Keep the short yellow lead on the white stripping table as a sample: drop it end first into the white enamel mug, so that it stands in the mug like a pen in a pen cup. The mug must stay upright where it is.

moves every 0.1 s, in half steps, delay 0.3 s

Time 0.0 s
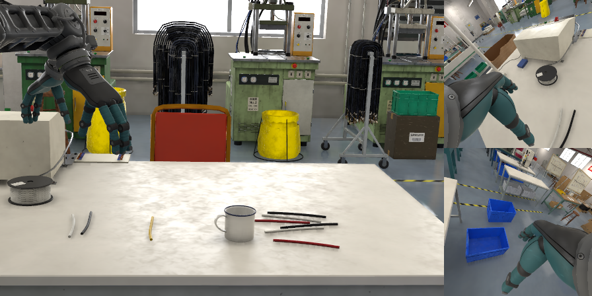C513 R445567549498599511581508441096t515488623i521606624m504606625r487607622e397517471 L384583678508600504590494456096t515512623i521394624m504394625r487393622e319504663

hold
B505500500
B518500500
B534500500
B547500500
B550500500
B544500500
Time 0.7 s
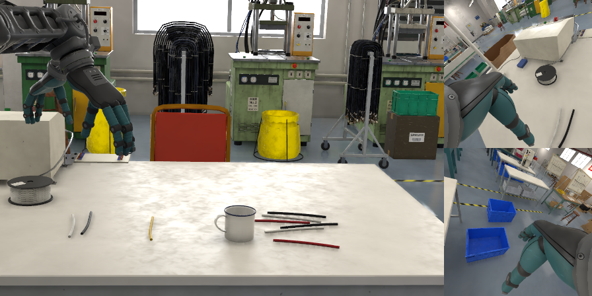C513 R451567549498599511581508441096t515488623i521606624m504606625r487607622e403517472 L390583678508600504590494456096t515512623i521394624m504394625r487393622e325504664

B529500500
hold
hold
hold
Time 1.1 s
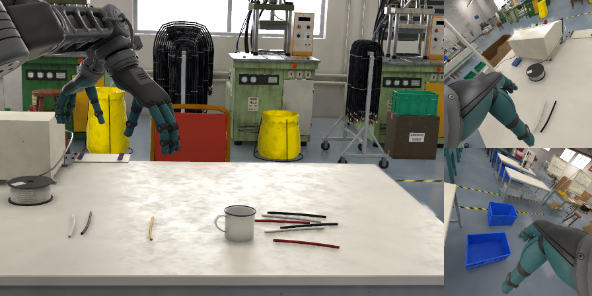C513 R470566551498599511581508441096t515488623i521606624m504606625r487607622e421517473 L410582680509600504590494456096t515512623i521394624m504394625r487393622e343504665

hold
hold
hold
hold
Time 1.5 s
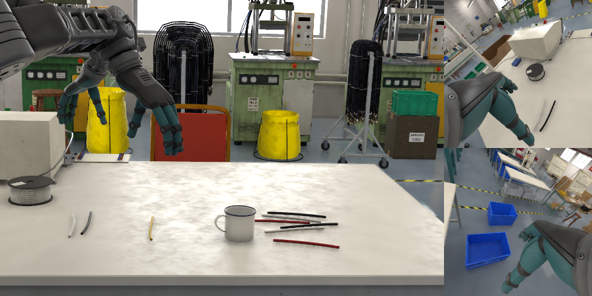C513 R469567550498599511581508441096t515488623i521606624m504606625r487607622e421517473 L408583679508600504590494456096t515512623i521394624m504394625r487393622e343504665

hold
hold
hold
Li499500500m500510500r500504501
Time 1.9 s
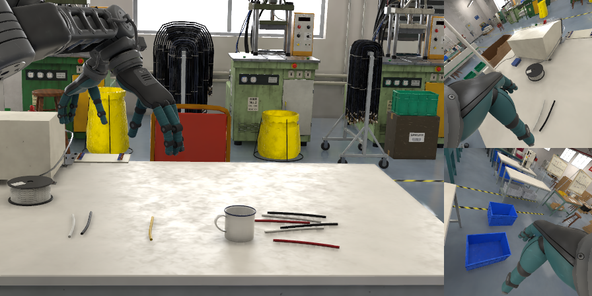C513 R469567550498599511581508441096t515488623i521606624m504606625r487607622e421517473 L409583679508600504590494456096t515512623i521394624m504394625r487393622e343504665

Li497500500m500534493r500524499
Li495500500m501554471r501558481
Li495500500m502547457r502558455
Lm502525463r503535450
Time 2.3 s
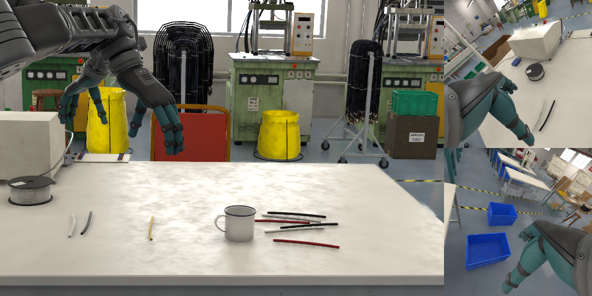C513 R469567550498599511581508441096t515488623i521606624m504606625r487607622e421517473 L409583679508600504590494456096t515512623i520394624m504409624r487402623e343504665

Lm501507481
Lm500502493r501501490
Lm500500495r500500495
hold
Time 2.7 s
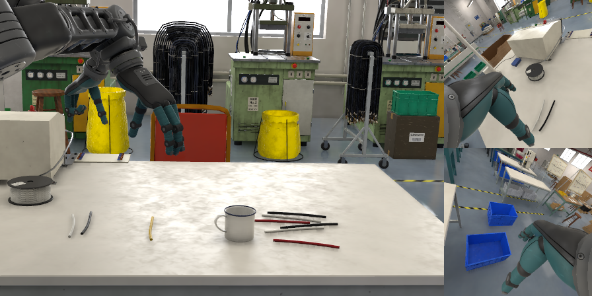C513 R469567550498599511581508441096t515488623i521606624m504606625r487607622e421517473 L409583679508600504590494456072t515512623i515395624m506456579r490460571e343504665

hold
hold
L502502499
L505506497498500497500
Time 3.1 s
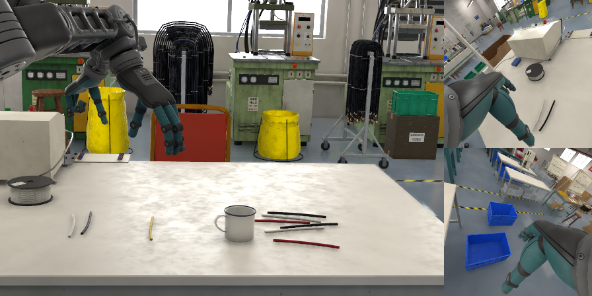C513 R469567550498599511581508441096t515488623i521606624m504606625r487607622e421517473 L409583679508600504590494456072t515512623i515395624m506456574r490460566e343504665

L509512492493498493500
L516520487491498489500e497508507
L521528481487498484500e500508507
L527534475485496481500e499510510
L533536471480494477500e497516514
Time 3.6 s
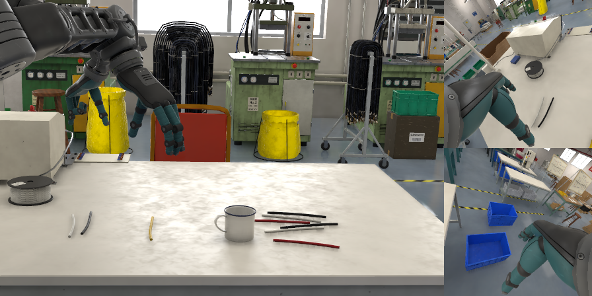C513 R469567551498599511581508441096t515488623i521606624m504606625r487607622e421517473 L411585678513599500590488458072t515512623i515395624m506456574r490460566e343505666

L539540465477492472500e497522517
L546540457473490470500e496524519
L552538451471488467500e497526521
L558536447467484464500e497530524
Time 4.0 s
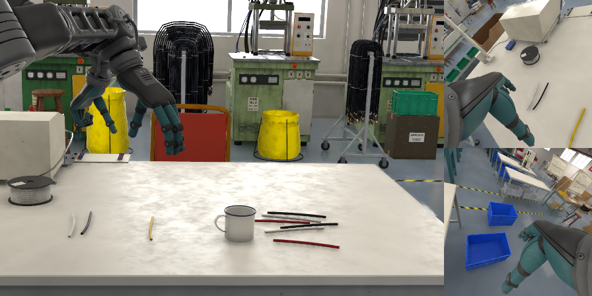C513 R469567550498599511581508441096t515488623i521606624m504606625r487607622e421517473 L417591673526596490588473462072t515512623i515395624m506456574r490460566e343507668

L563532443463480462500e495534525
L567524441462476461500e495538525
L571516441459472460500e494540523
L575506443456468459500e494542523
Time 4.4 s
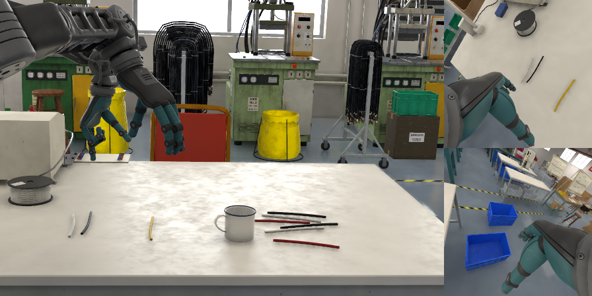C513 R469567550498599511581508441096t515488623i521606624m504606625r487607622e421517473 L429599662549583475582446480072t515512623i515394624m506456574r490460566e343512672

L577498449453462459500e495546525
L578490455452458460500e495548525
L578482465450454461500e497550524
L574478477448452462500e494554523
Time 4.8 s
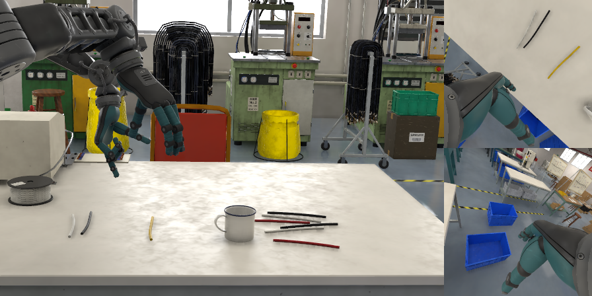C513 R469567550498599511581508441096t515488623i521606624m504606625r487607622e421517473 L447600648578553468560423520072t515512623i515394624m506456574r490460566e343522678

L568474491448448465500e497554521
L562476507448444469500
L557478520448440472500
L547484531447438475500
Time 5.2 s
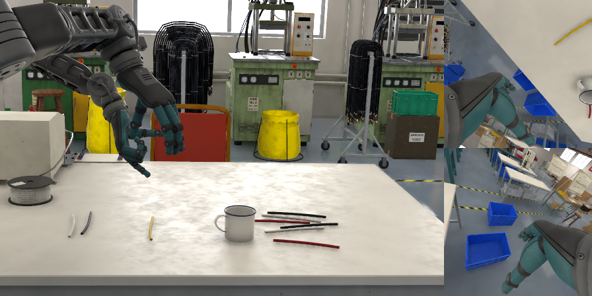C513 R469567550498599511581508441096t515488623i521606624m504606625r487607622e421517473 L463595644597521485526426563072t515512623i515394624m506456574r490460566e342532683

L535492542448438479500
L524502551450438483500
L514512558452436486500
L503524558453436491500e498564508
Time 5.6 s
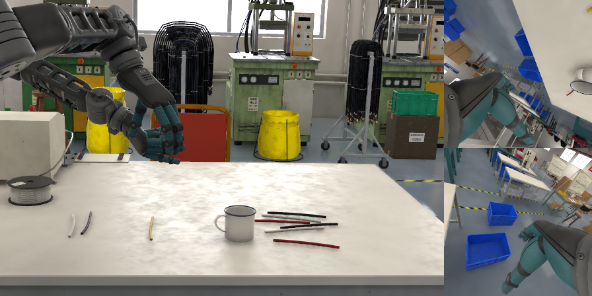C513 R469567550498599511581508441096t515488623i521606624m504606625r487607622e421517473 L473591651597506523482454587072t515512623i515394624m506456574r490460566e343543686

L491534559454438492500
L483540554456438496500
L476546550458440499500
L468550543461442502500
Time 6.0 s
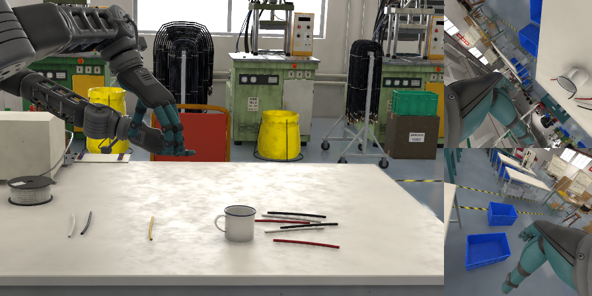C513 R469567550498599511581508441096t515488623i521606624m504606625r487607622e421517473 L474596664579514560441486580072t515512623i515394624m506456574r490460566e343555687

L464550536462444504500
L463548524463446506500
L466546513466450506500
L467542505466454506500e515556490
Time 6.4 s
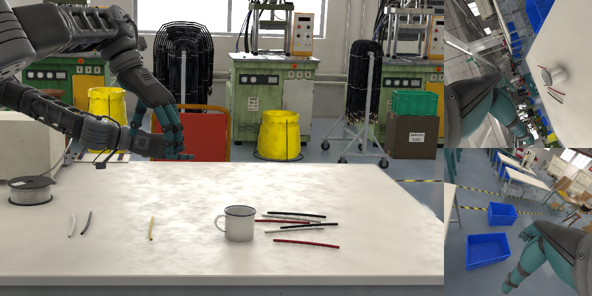C513 R469567550498599511581508441096t515488623i521606624m504606625r487607622e421517473 L467606674548535580414505550072t515512623i515394624m506456574r490460566e344566687

L472536497467460508500
L474530491468464509500
L478528481469468508500
L483522478474474508500
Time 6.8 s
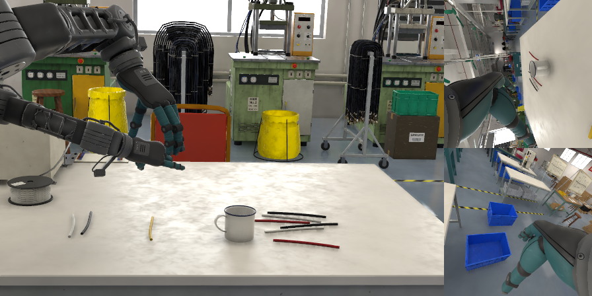C513 R469567550498599511581508441096t515488623i521606624m504606625r487607622e421517473 L459616676520557580402509518072t515512623i515394624m506456574r490460566e346578685

L487518477477478508500
L488512479481482508500
L492510481484488506500
L494506484489492505500
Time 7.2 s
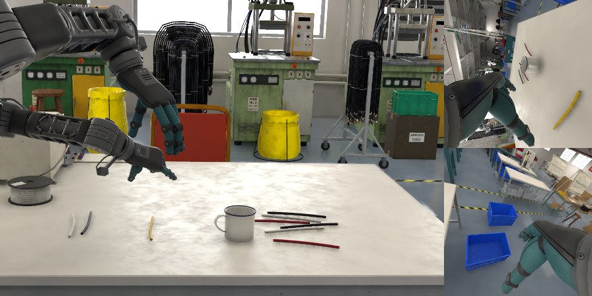C513 R469567550498599511581508441096t515488623i521606624m504606625r487607622e421517473 L455621672501572569400504497072t515512623i515394624m506456574r490460566e350587682

L496504491493494504500
hold
hold
hold
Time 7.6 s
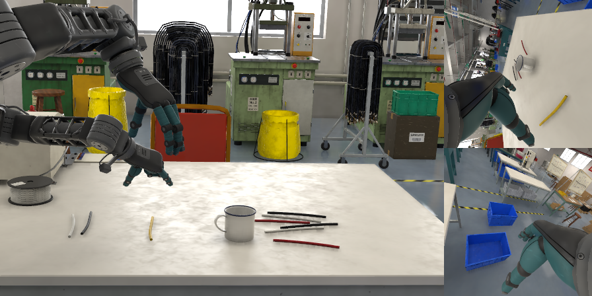C513 R469567550498599511581508441096t515488623i521606624m504606625r487607622e421517473 L453623668494578562401500490072t515512623i515394624m506456574r490460566e353591681

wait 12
L497506507t500497501i500506502
L496514512t500488501i500518498
L495526518499502498500i500516498
L493532519t500489499i500511492
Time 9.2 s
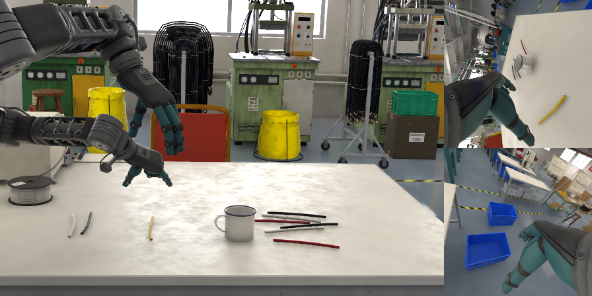C513 R469567550498599511581508441096t515488623i521606624m504606625r487607622e421517473 L453623668493578562401500490071t515512623i515396624m506456574r490460566e353590681

L493538519t500491495i501512484
L496542519t500489489i501511486
L496544519t500488484i501510492
L495544518t501489487i501507498e492492503
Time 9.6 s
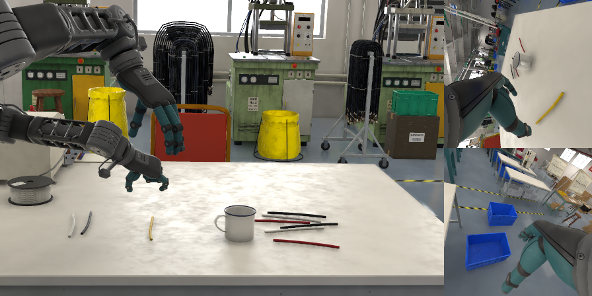C513 R469567551498599511581508441096t515488623i521606624m504606625r487607622e421517473 L452628671494578562400500491047t515498624i515415619m506456574r490460566e350589682

L496546515t501488493e493500500
L497546514t500498499
L496548512t501491497i502511496m500500497r500499498
L497544514t500498499i500501500m500501500r500499500
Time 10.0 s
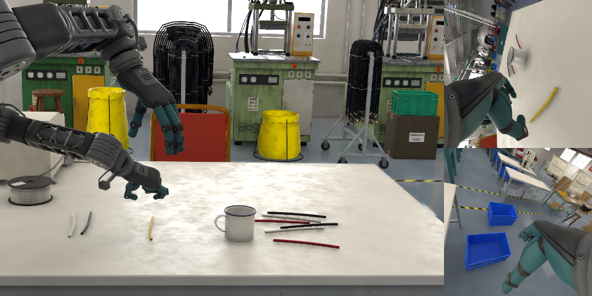C513 R469567551498599511581508441096t515488623i521606624m504606625r487607622e421517473 L451639676494578562400500490023t516481607i517429607m506456574r490460566e347588682

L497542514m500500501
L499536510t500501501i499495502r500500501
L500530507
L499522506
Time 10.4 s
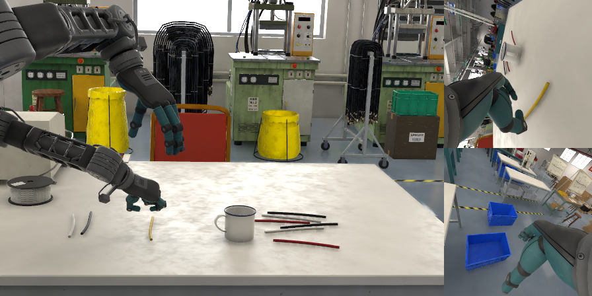C513 R469567550498599511581508441096t515488623i521606624m504606625r487607622e421517473 L450647678494578562400500491015t517475606i518434606m506457573r490459566e346590681

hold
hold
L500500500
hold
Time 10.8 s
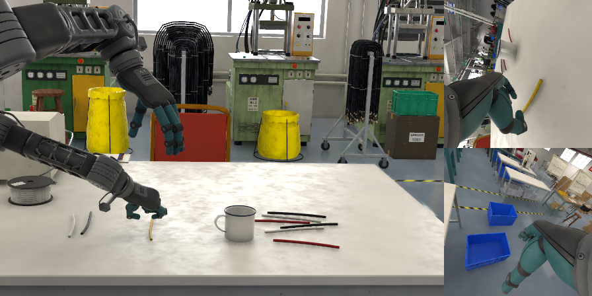C513 R469567550498599511581508441096t515488623i521606624m504606625r487607622e421517473 L450653680494578562400500491018t517476606i517431607m506456574r490459566e346593680

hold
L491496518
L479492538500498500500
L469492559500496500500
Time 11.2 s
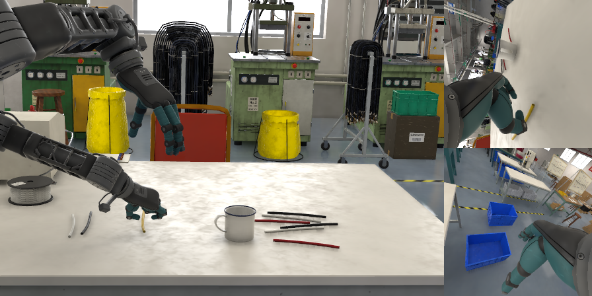C513 R469567550498599511581508441096t515488623i521606624m504606625r487607622e421517473 L450653680494578562400500491018t517476606i517431607m506456574r490459566e346593680

L465498567500494500500
L468504560500494500500
L477506544500496500500
L488506522
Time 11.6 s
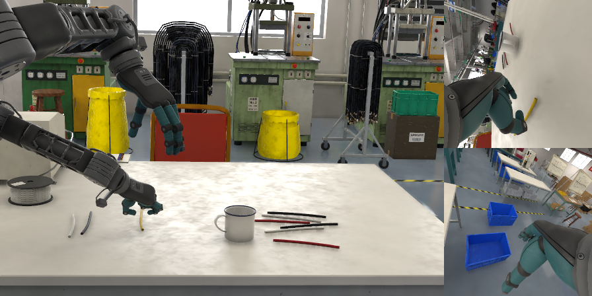C513 R469567551498599511581508441096t515488623i521606624m504606625r487607622e421517473 L444652690493578562401500488018t517476606i517431607m506456574r490459566e342582684

L496502508
hold
hold
hold
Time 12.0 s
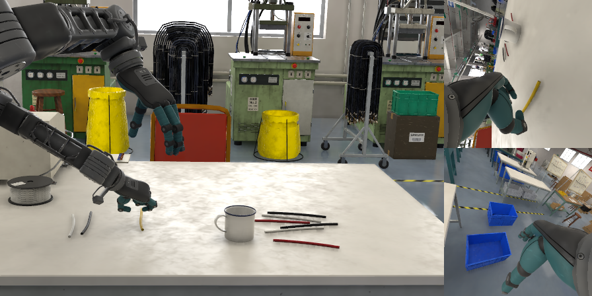C513 R469567550498599511581508441096t515488623i521606624m504606625r487607622e421517473 L441653696492578562401500486018t517476606i517431607m506456574r490459566e341576686

L502504499
L503508501
L501512502
L501512502
L501512502500498500500
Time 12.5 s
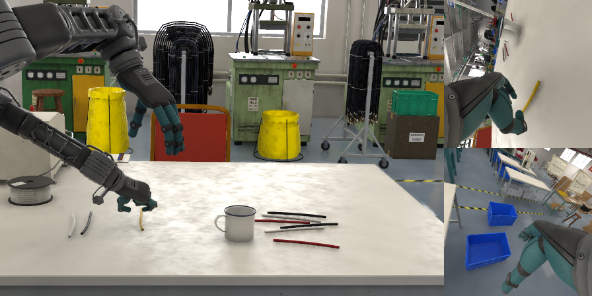C513 R469567550498599511581508441096t515488623i521606624m504606625r487607622e421517473 L441653696492578562401500486018t517476606i517431607m506456574r490459566e341577686

L503510501
L504510502
L502512503
L501512502
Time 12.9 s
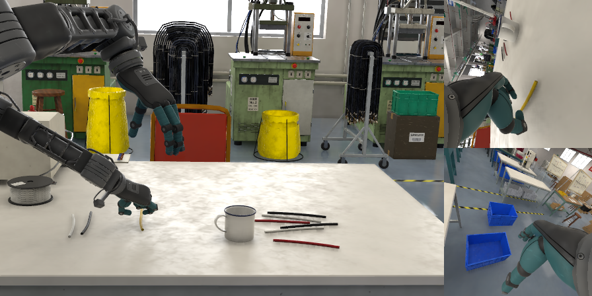C513 R469567550498599511581508441096t515488623i521606624m504606625r487607622e421517473 L442656696491578561401500485018t517476606i517431607m506456574r490459566e341580685

L501510502
L503510501
L503510501
L504510502
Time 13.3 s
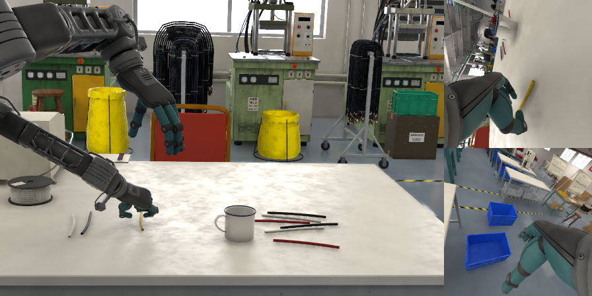C513 R469567550498599511581508441096t515488623i521606624m504606625r487607622e421517473 L442658697491578561401500485018t517476606i517431607m506456574r490459566e341582684

L507510503
L507508503
L507508500500498500500
L507508503
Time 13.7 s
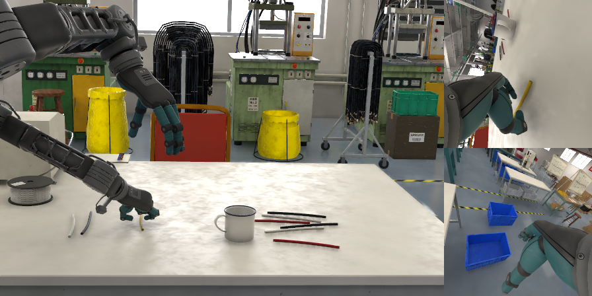C513 R469567550498599511581508441096t515488623i521606624m504606625r487607622e421517473 L443660697491578562401500485018t517476606i517431607m506456574r490459566e342585683

L507510500
L506510501
L506508501
L507508503
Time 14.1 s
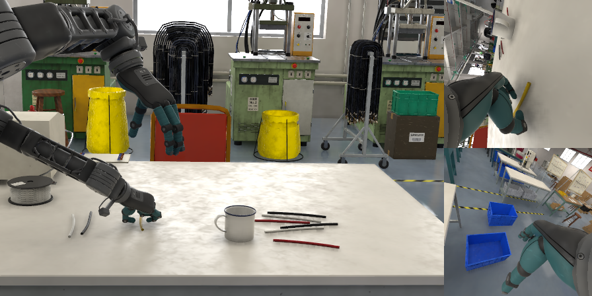C513 R469567550498599511581508441096t515488623i521606624m504606625r487607622e421517473 L444662697491578561401500485018t517476606i517431607m506456574r490459566e342589682

L497500499
Lt501500500
Li500499501
hold
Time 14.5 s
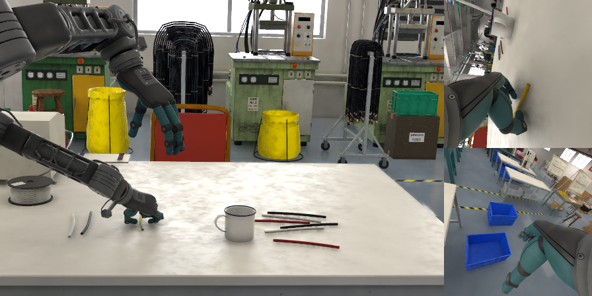C513 R469567551498599511581508441096t515488623i521606624m504606625r487607622e421517473 L445662698491578561401500485017t516476606i517431607m506456574r490459566e343590682

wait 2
Lt500495500i500505500
L500502500
L500504500
Li500505500
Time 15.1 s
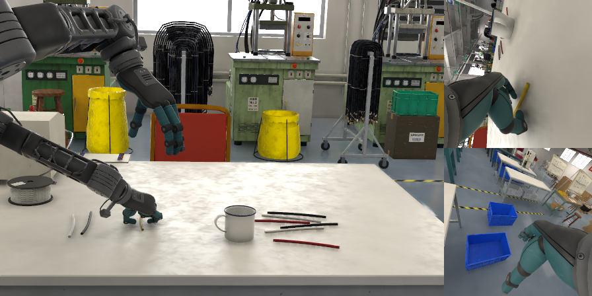C513 R469567550498599511581508441096t515488623i521606624m504606625r487607622e421517473 L445662697491578561401500485016t517475606i517431608m506456574r490459566e342589682

Lt500499500
Lt500498500i500505500
Lt500497500i500505500
Lt500496500
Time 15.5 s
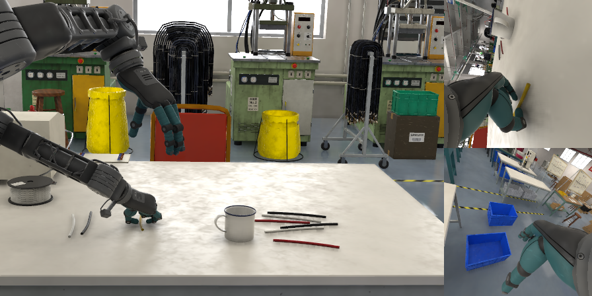C513 R469567551498599511581508441096t515488623i521606624m504606625r487607622e421517473 L445662698491578562401501485009t517471606i518437608m506456574r490459566e343590682

Li501505500
Lt500497500
Lt500497500i500504500
Lt500497500i500504501
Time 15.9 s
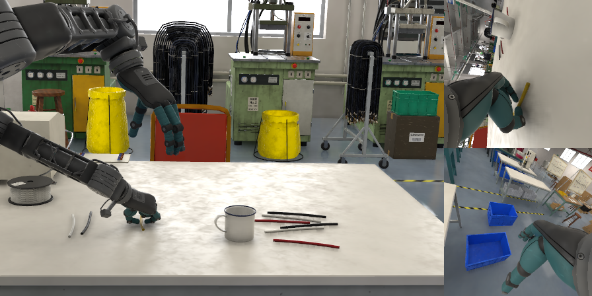C513 R469567551498599511581508441096t515488623i521606624m504606625r487607622e421517473 L445662698491578562401501485004t517467606i518441607m506456574r490459566e343590682

Lt501502500i500502501
Lt501496497i501504497m500500498r500500499
Lt502489494i502509494m500500497r500500497
Lt502485492i503512492m500500497
Lm500500497r500500497
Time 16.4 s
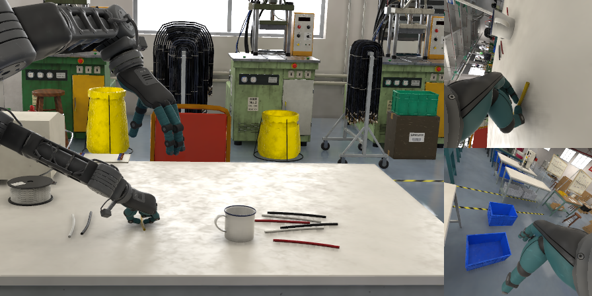C513 R469567551498599511581508441096t515488623i521606624m504606625r487607622e421517473 L445662698491578561401501485000t517466606i519445607m506456574r490459566e343590682

Lt502485492i503514492m500500497r500500497
L497506499m500500497
Lm500500497r500500497
L497506499
Lm500500497r500499497
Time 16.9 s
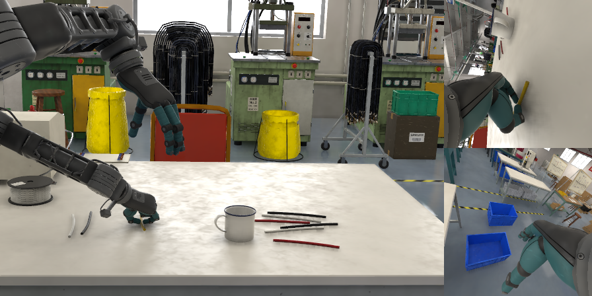C513 R469567551498599511581508441096t515488623i521606624m504606625r487607622e421517473 L445662698491578561401501485000t517464606i519445607m506456568r490459561e343589682

hold
L497504499m500500497r500499498
L499492498500500500500
L499478498501498497500
L503462498503496486500t501488493i502512492m500499499r500499499
L509454499503494476500t501492496i502508495
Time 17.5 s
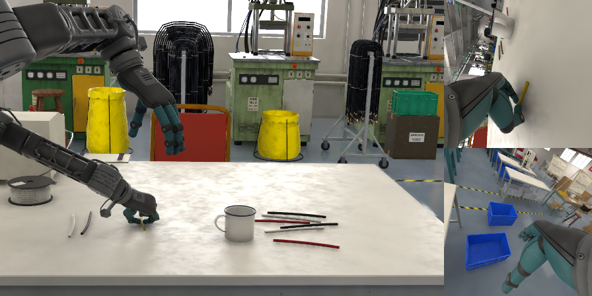C513 R469567550498599511581508441096t515488623i521606624m504606625r487607622e421517473 L445662697491578561401500485000t517464606i519445608m507456564r490458557e342589682

L514446496502490467500t501494497i501506496m500499499r500499499
L521440491501488461500
L528438488498488461500t500494497
L533440488496488462500
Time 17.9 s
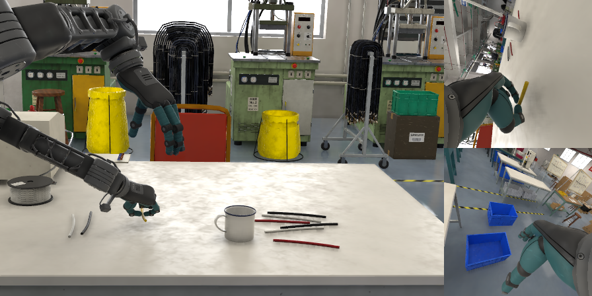C513 R469567551498599511581508441096t515488623i521606624m504606625r487607622e421517473 L447653697500578562403515480000t518464606i520445608m506455563r490457556e341585683

L539442486493488461500
L545442484491490461500
L551444483487490463500
L553448482486488464500
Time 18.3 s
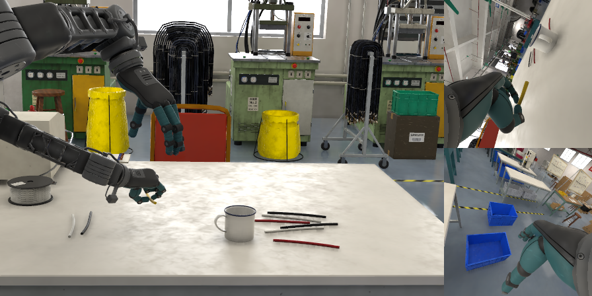C513 R469567551498599511581508441096t515488623i521606624m504606625r487607622e421517473 L454640694516578561413540471000t517464606i520445608m506455562r490457556e340587683

L557450481483488463500e530554473
L560452479481488464500e539550472
L563454479481490467500e545550467
L565458478477490469500t501494497i501507495e551552461
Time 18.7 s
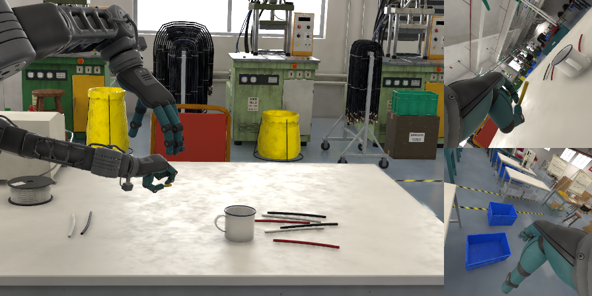C513 R469567550498599511581508441096t515488623i521606624m504606625r487607622e421517473 L465629690532578554429557459000t517464606i520445608m506455562r490457556e344598678

L567458477473490470500i500507496e559546458
L567462477471488471500i500507495e565540457
L568464479471488474500
L569468478469490475500
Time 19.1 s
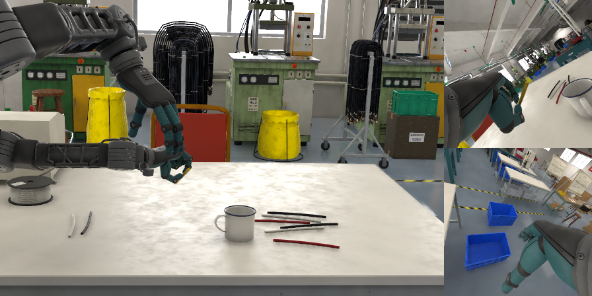C513 R469567550498599511581508441096t515488623i521606624m504606625r487607622e421517473 L479620685545578544446563444000t518464606i520445608m506455562r490457556e354608670

L569472478468490478500t501492496i502508494
L567476477468490481500t501493497i502507495
L565478478465488483500
L566480480463488484500
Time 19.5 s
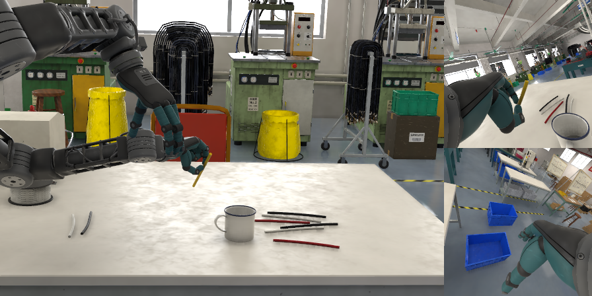C513 R469567550498599511581508441096t515488623i521606624m504606625r487607622e421517473 L494613681556577531462557427000t518464606i519446607m506455562r490457556e369614661

L564484481462490487500t500494498i500506496e570486458
L561488483462490489500t500494497i500507495e565480461
L557492484462490494500e563476461
L554496483462490497500t501492496i501509494e562472459
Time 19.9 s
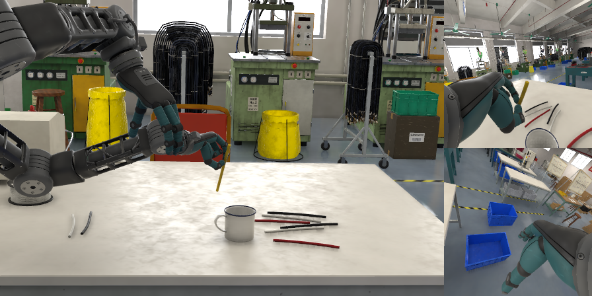C513 R469567550498599511581508441096t515488623i521606624m504606625r487607622e421517473 L508609676563576515474539412000t518464606i520446607m506455562r490457556e384613651

L548500485465490497500t500493497i501507495e556470465
L540504488467492498500t500494498i501506496
L531504492474492501500
L520504494479494502500
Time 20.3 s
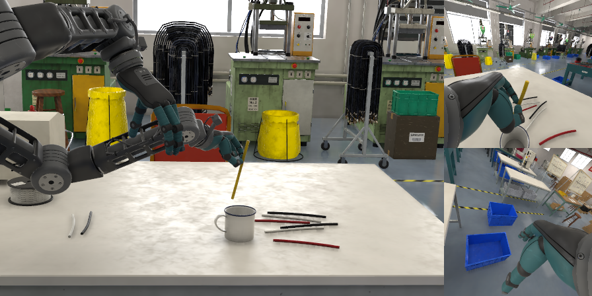C513 R469567550498599511581508441096t515488623i521606624m504606625r487607622e421517473 L519608672565576499481515403000t518465606i519445607m506455562r490457556e397607643

L511502498
hold
hold
hold
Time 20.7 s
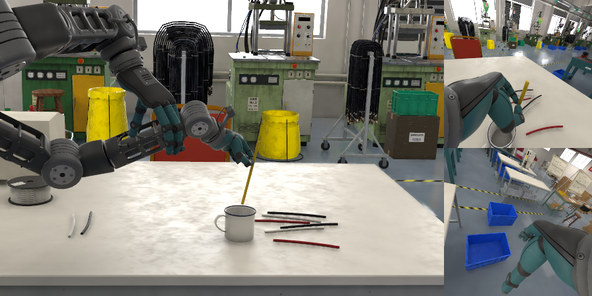C513 R469567550498599511581508441096t515488623i521606624m504606625r487607622e421517473 L524609670565575490485500401000t518464606i519445607m506455562r490457556e402603639

L496514505
L490530514
L483548518
L483556518
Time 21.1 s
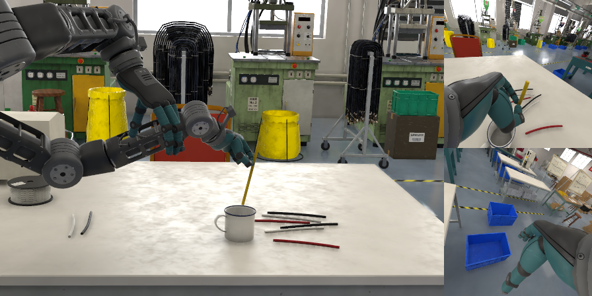C513 R469567550498599511581508441096t515488623i521606624m504606625r487607622e421517473 L524609671565575490485500401000t518464606i519445607m506455562r490457556e402604639

L484564513
L487564509
L489558505
L491550504
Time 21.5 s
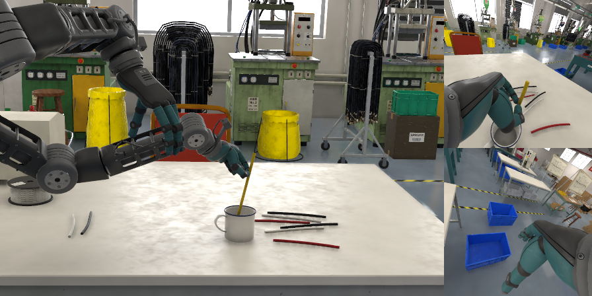C513 R469567550498599511581508441096t515488623i521606624m504606625r487607622e421517473 L520621674565576490485500401000t518464606i519445607m506455562r490457556e398608640

L494534502
L497520499
L499510498
hold
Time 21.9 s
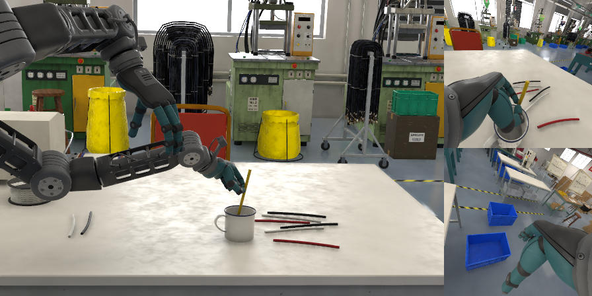C513 R469567550498599511581508441096t515488623i521606624m504606625r487607622e421517473 L518631675565576490485500401000t518464606i519445607m506455562r490457556e394612640

hold
hold
Lt500497499i501504498
L500498500t499500500i500501500
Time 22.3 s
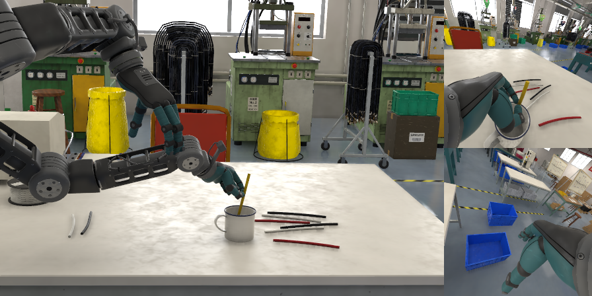C513 R469567550498599511581508441096t515488623i521606624m504606625r487607622e421517473 L518632675565575490485500401000t518464606i519445607m506455562r490457556e394613640

Lt500502500i500498500
Lt500504500i499496499
Lt500511499i499487499m500501503r500501502
Lt499515500i498482500m500501506r500502506
Lt499511500r500502508
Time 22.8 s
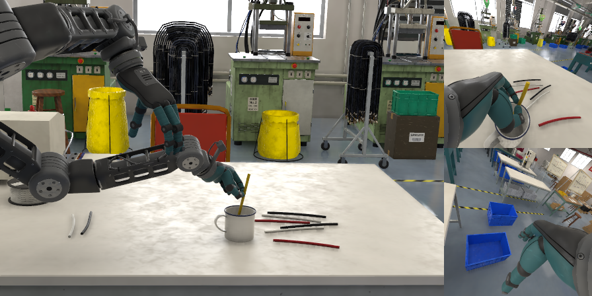C513 R469567550498599511581508441096t515488623i521606624m504606625r487607622e421517473 L518632675565575490485500401002t517466607i519444608m506455562r490457556e394613640

Lm500500506r500502506
Lm500500506r500501504
hold
Lt499503500i499497500m500500503r500500502
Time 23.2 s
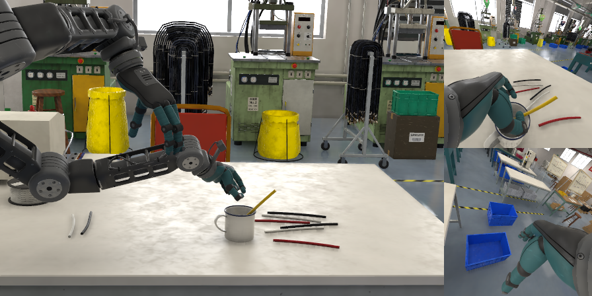C513 R469567550498599511581508441096t515488623i521606624m504606625r487607622e421517473 L518632675565575490485500401024t516480606i517426607m506456568r490459562e394613640

L498498501
L496492501t500502500
L489484502t500501500e492498513
L481466503t499507508i499494508
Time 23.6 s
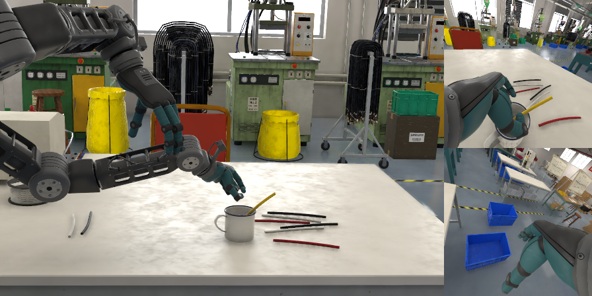C513 R469567550498599511581508441096t515488623i521606624m504606625r487607622e421517473 L518632675565575490485500401026t516481606i516425607m506456574r490460565e394613640

L468444507
L457426507i499495507
L448414508t500502502i500498502
L448410508t500501501
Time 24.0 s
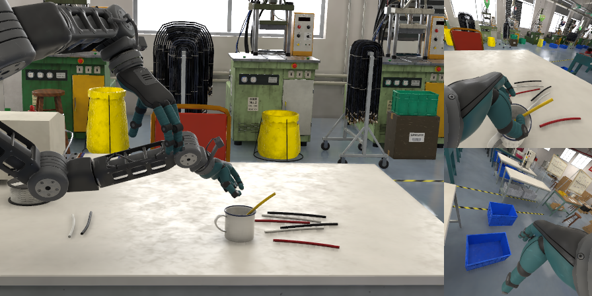C513 R469567550498599511581508441096t515488623i521606624m504606625r487607622e421517473 L515627675565575490485500401035t515487611i515419613m506456574r490460566e391613643

L452416508
L461430507e492490524
L472448504
L482470502
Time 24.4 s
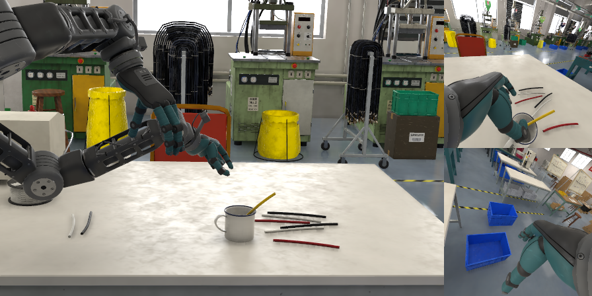C513 R469567550498599511581508441096t515488623i521606624m504606625r487607622e421517473 L506612677565575491485500401040t515490615i515415616m506456574r490460566e388613647

L494486502
hold
L500500500
hold
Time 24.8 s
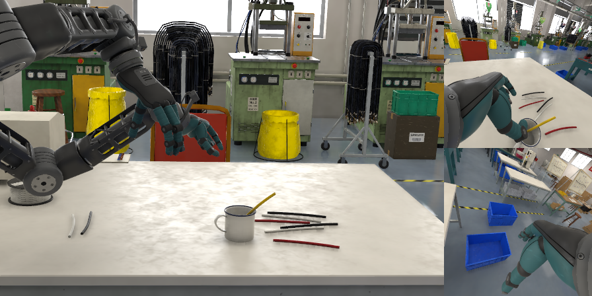C513 R469567551498599511581508441096t515488623i521606624m504606625r487607622e421517473 L500600678565575491485500401040t515491615i515415616m506456574r490460566e386612650

hold
hold
hold
hold
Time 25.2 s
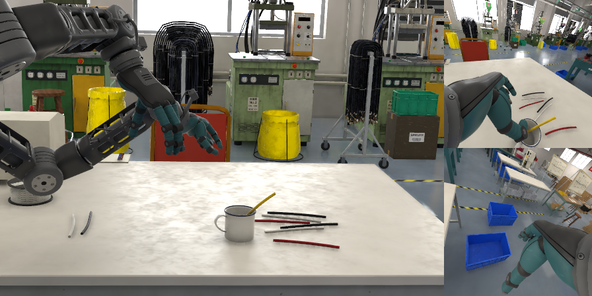C513 R469567550498599511581508441096t515488623i521606624m504606625r487607622e421517473 L500600678565576490485500401040t515491615i515415616m506456574r490460566e386612650

hold
hold
hold
hold
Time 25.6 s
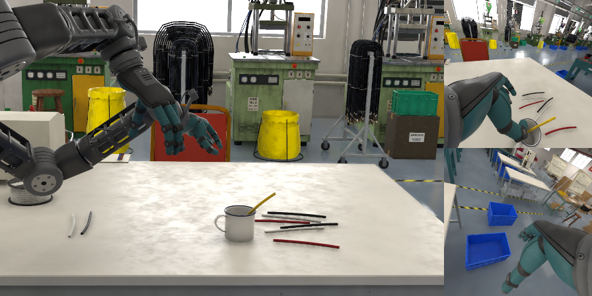C513 R469567550498599511581508441096t515488623i521606624m504606625r487607622e421517473 L500600678565576490485500401040t515491615i515415616m506456574r490460566e386612650

hold
hold
hold
hold
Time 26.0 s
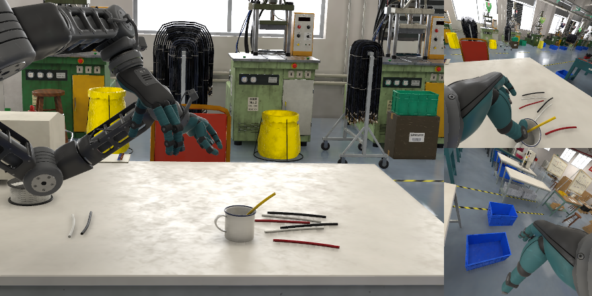C513 R469567550498599511581508441096t515488623i521606624m504606625r487607622e421517473 L500600678565576490485500401040t515491615i515415616m506456574r490460566e386612650

done
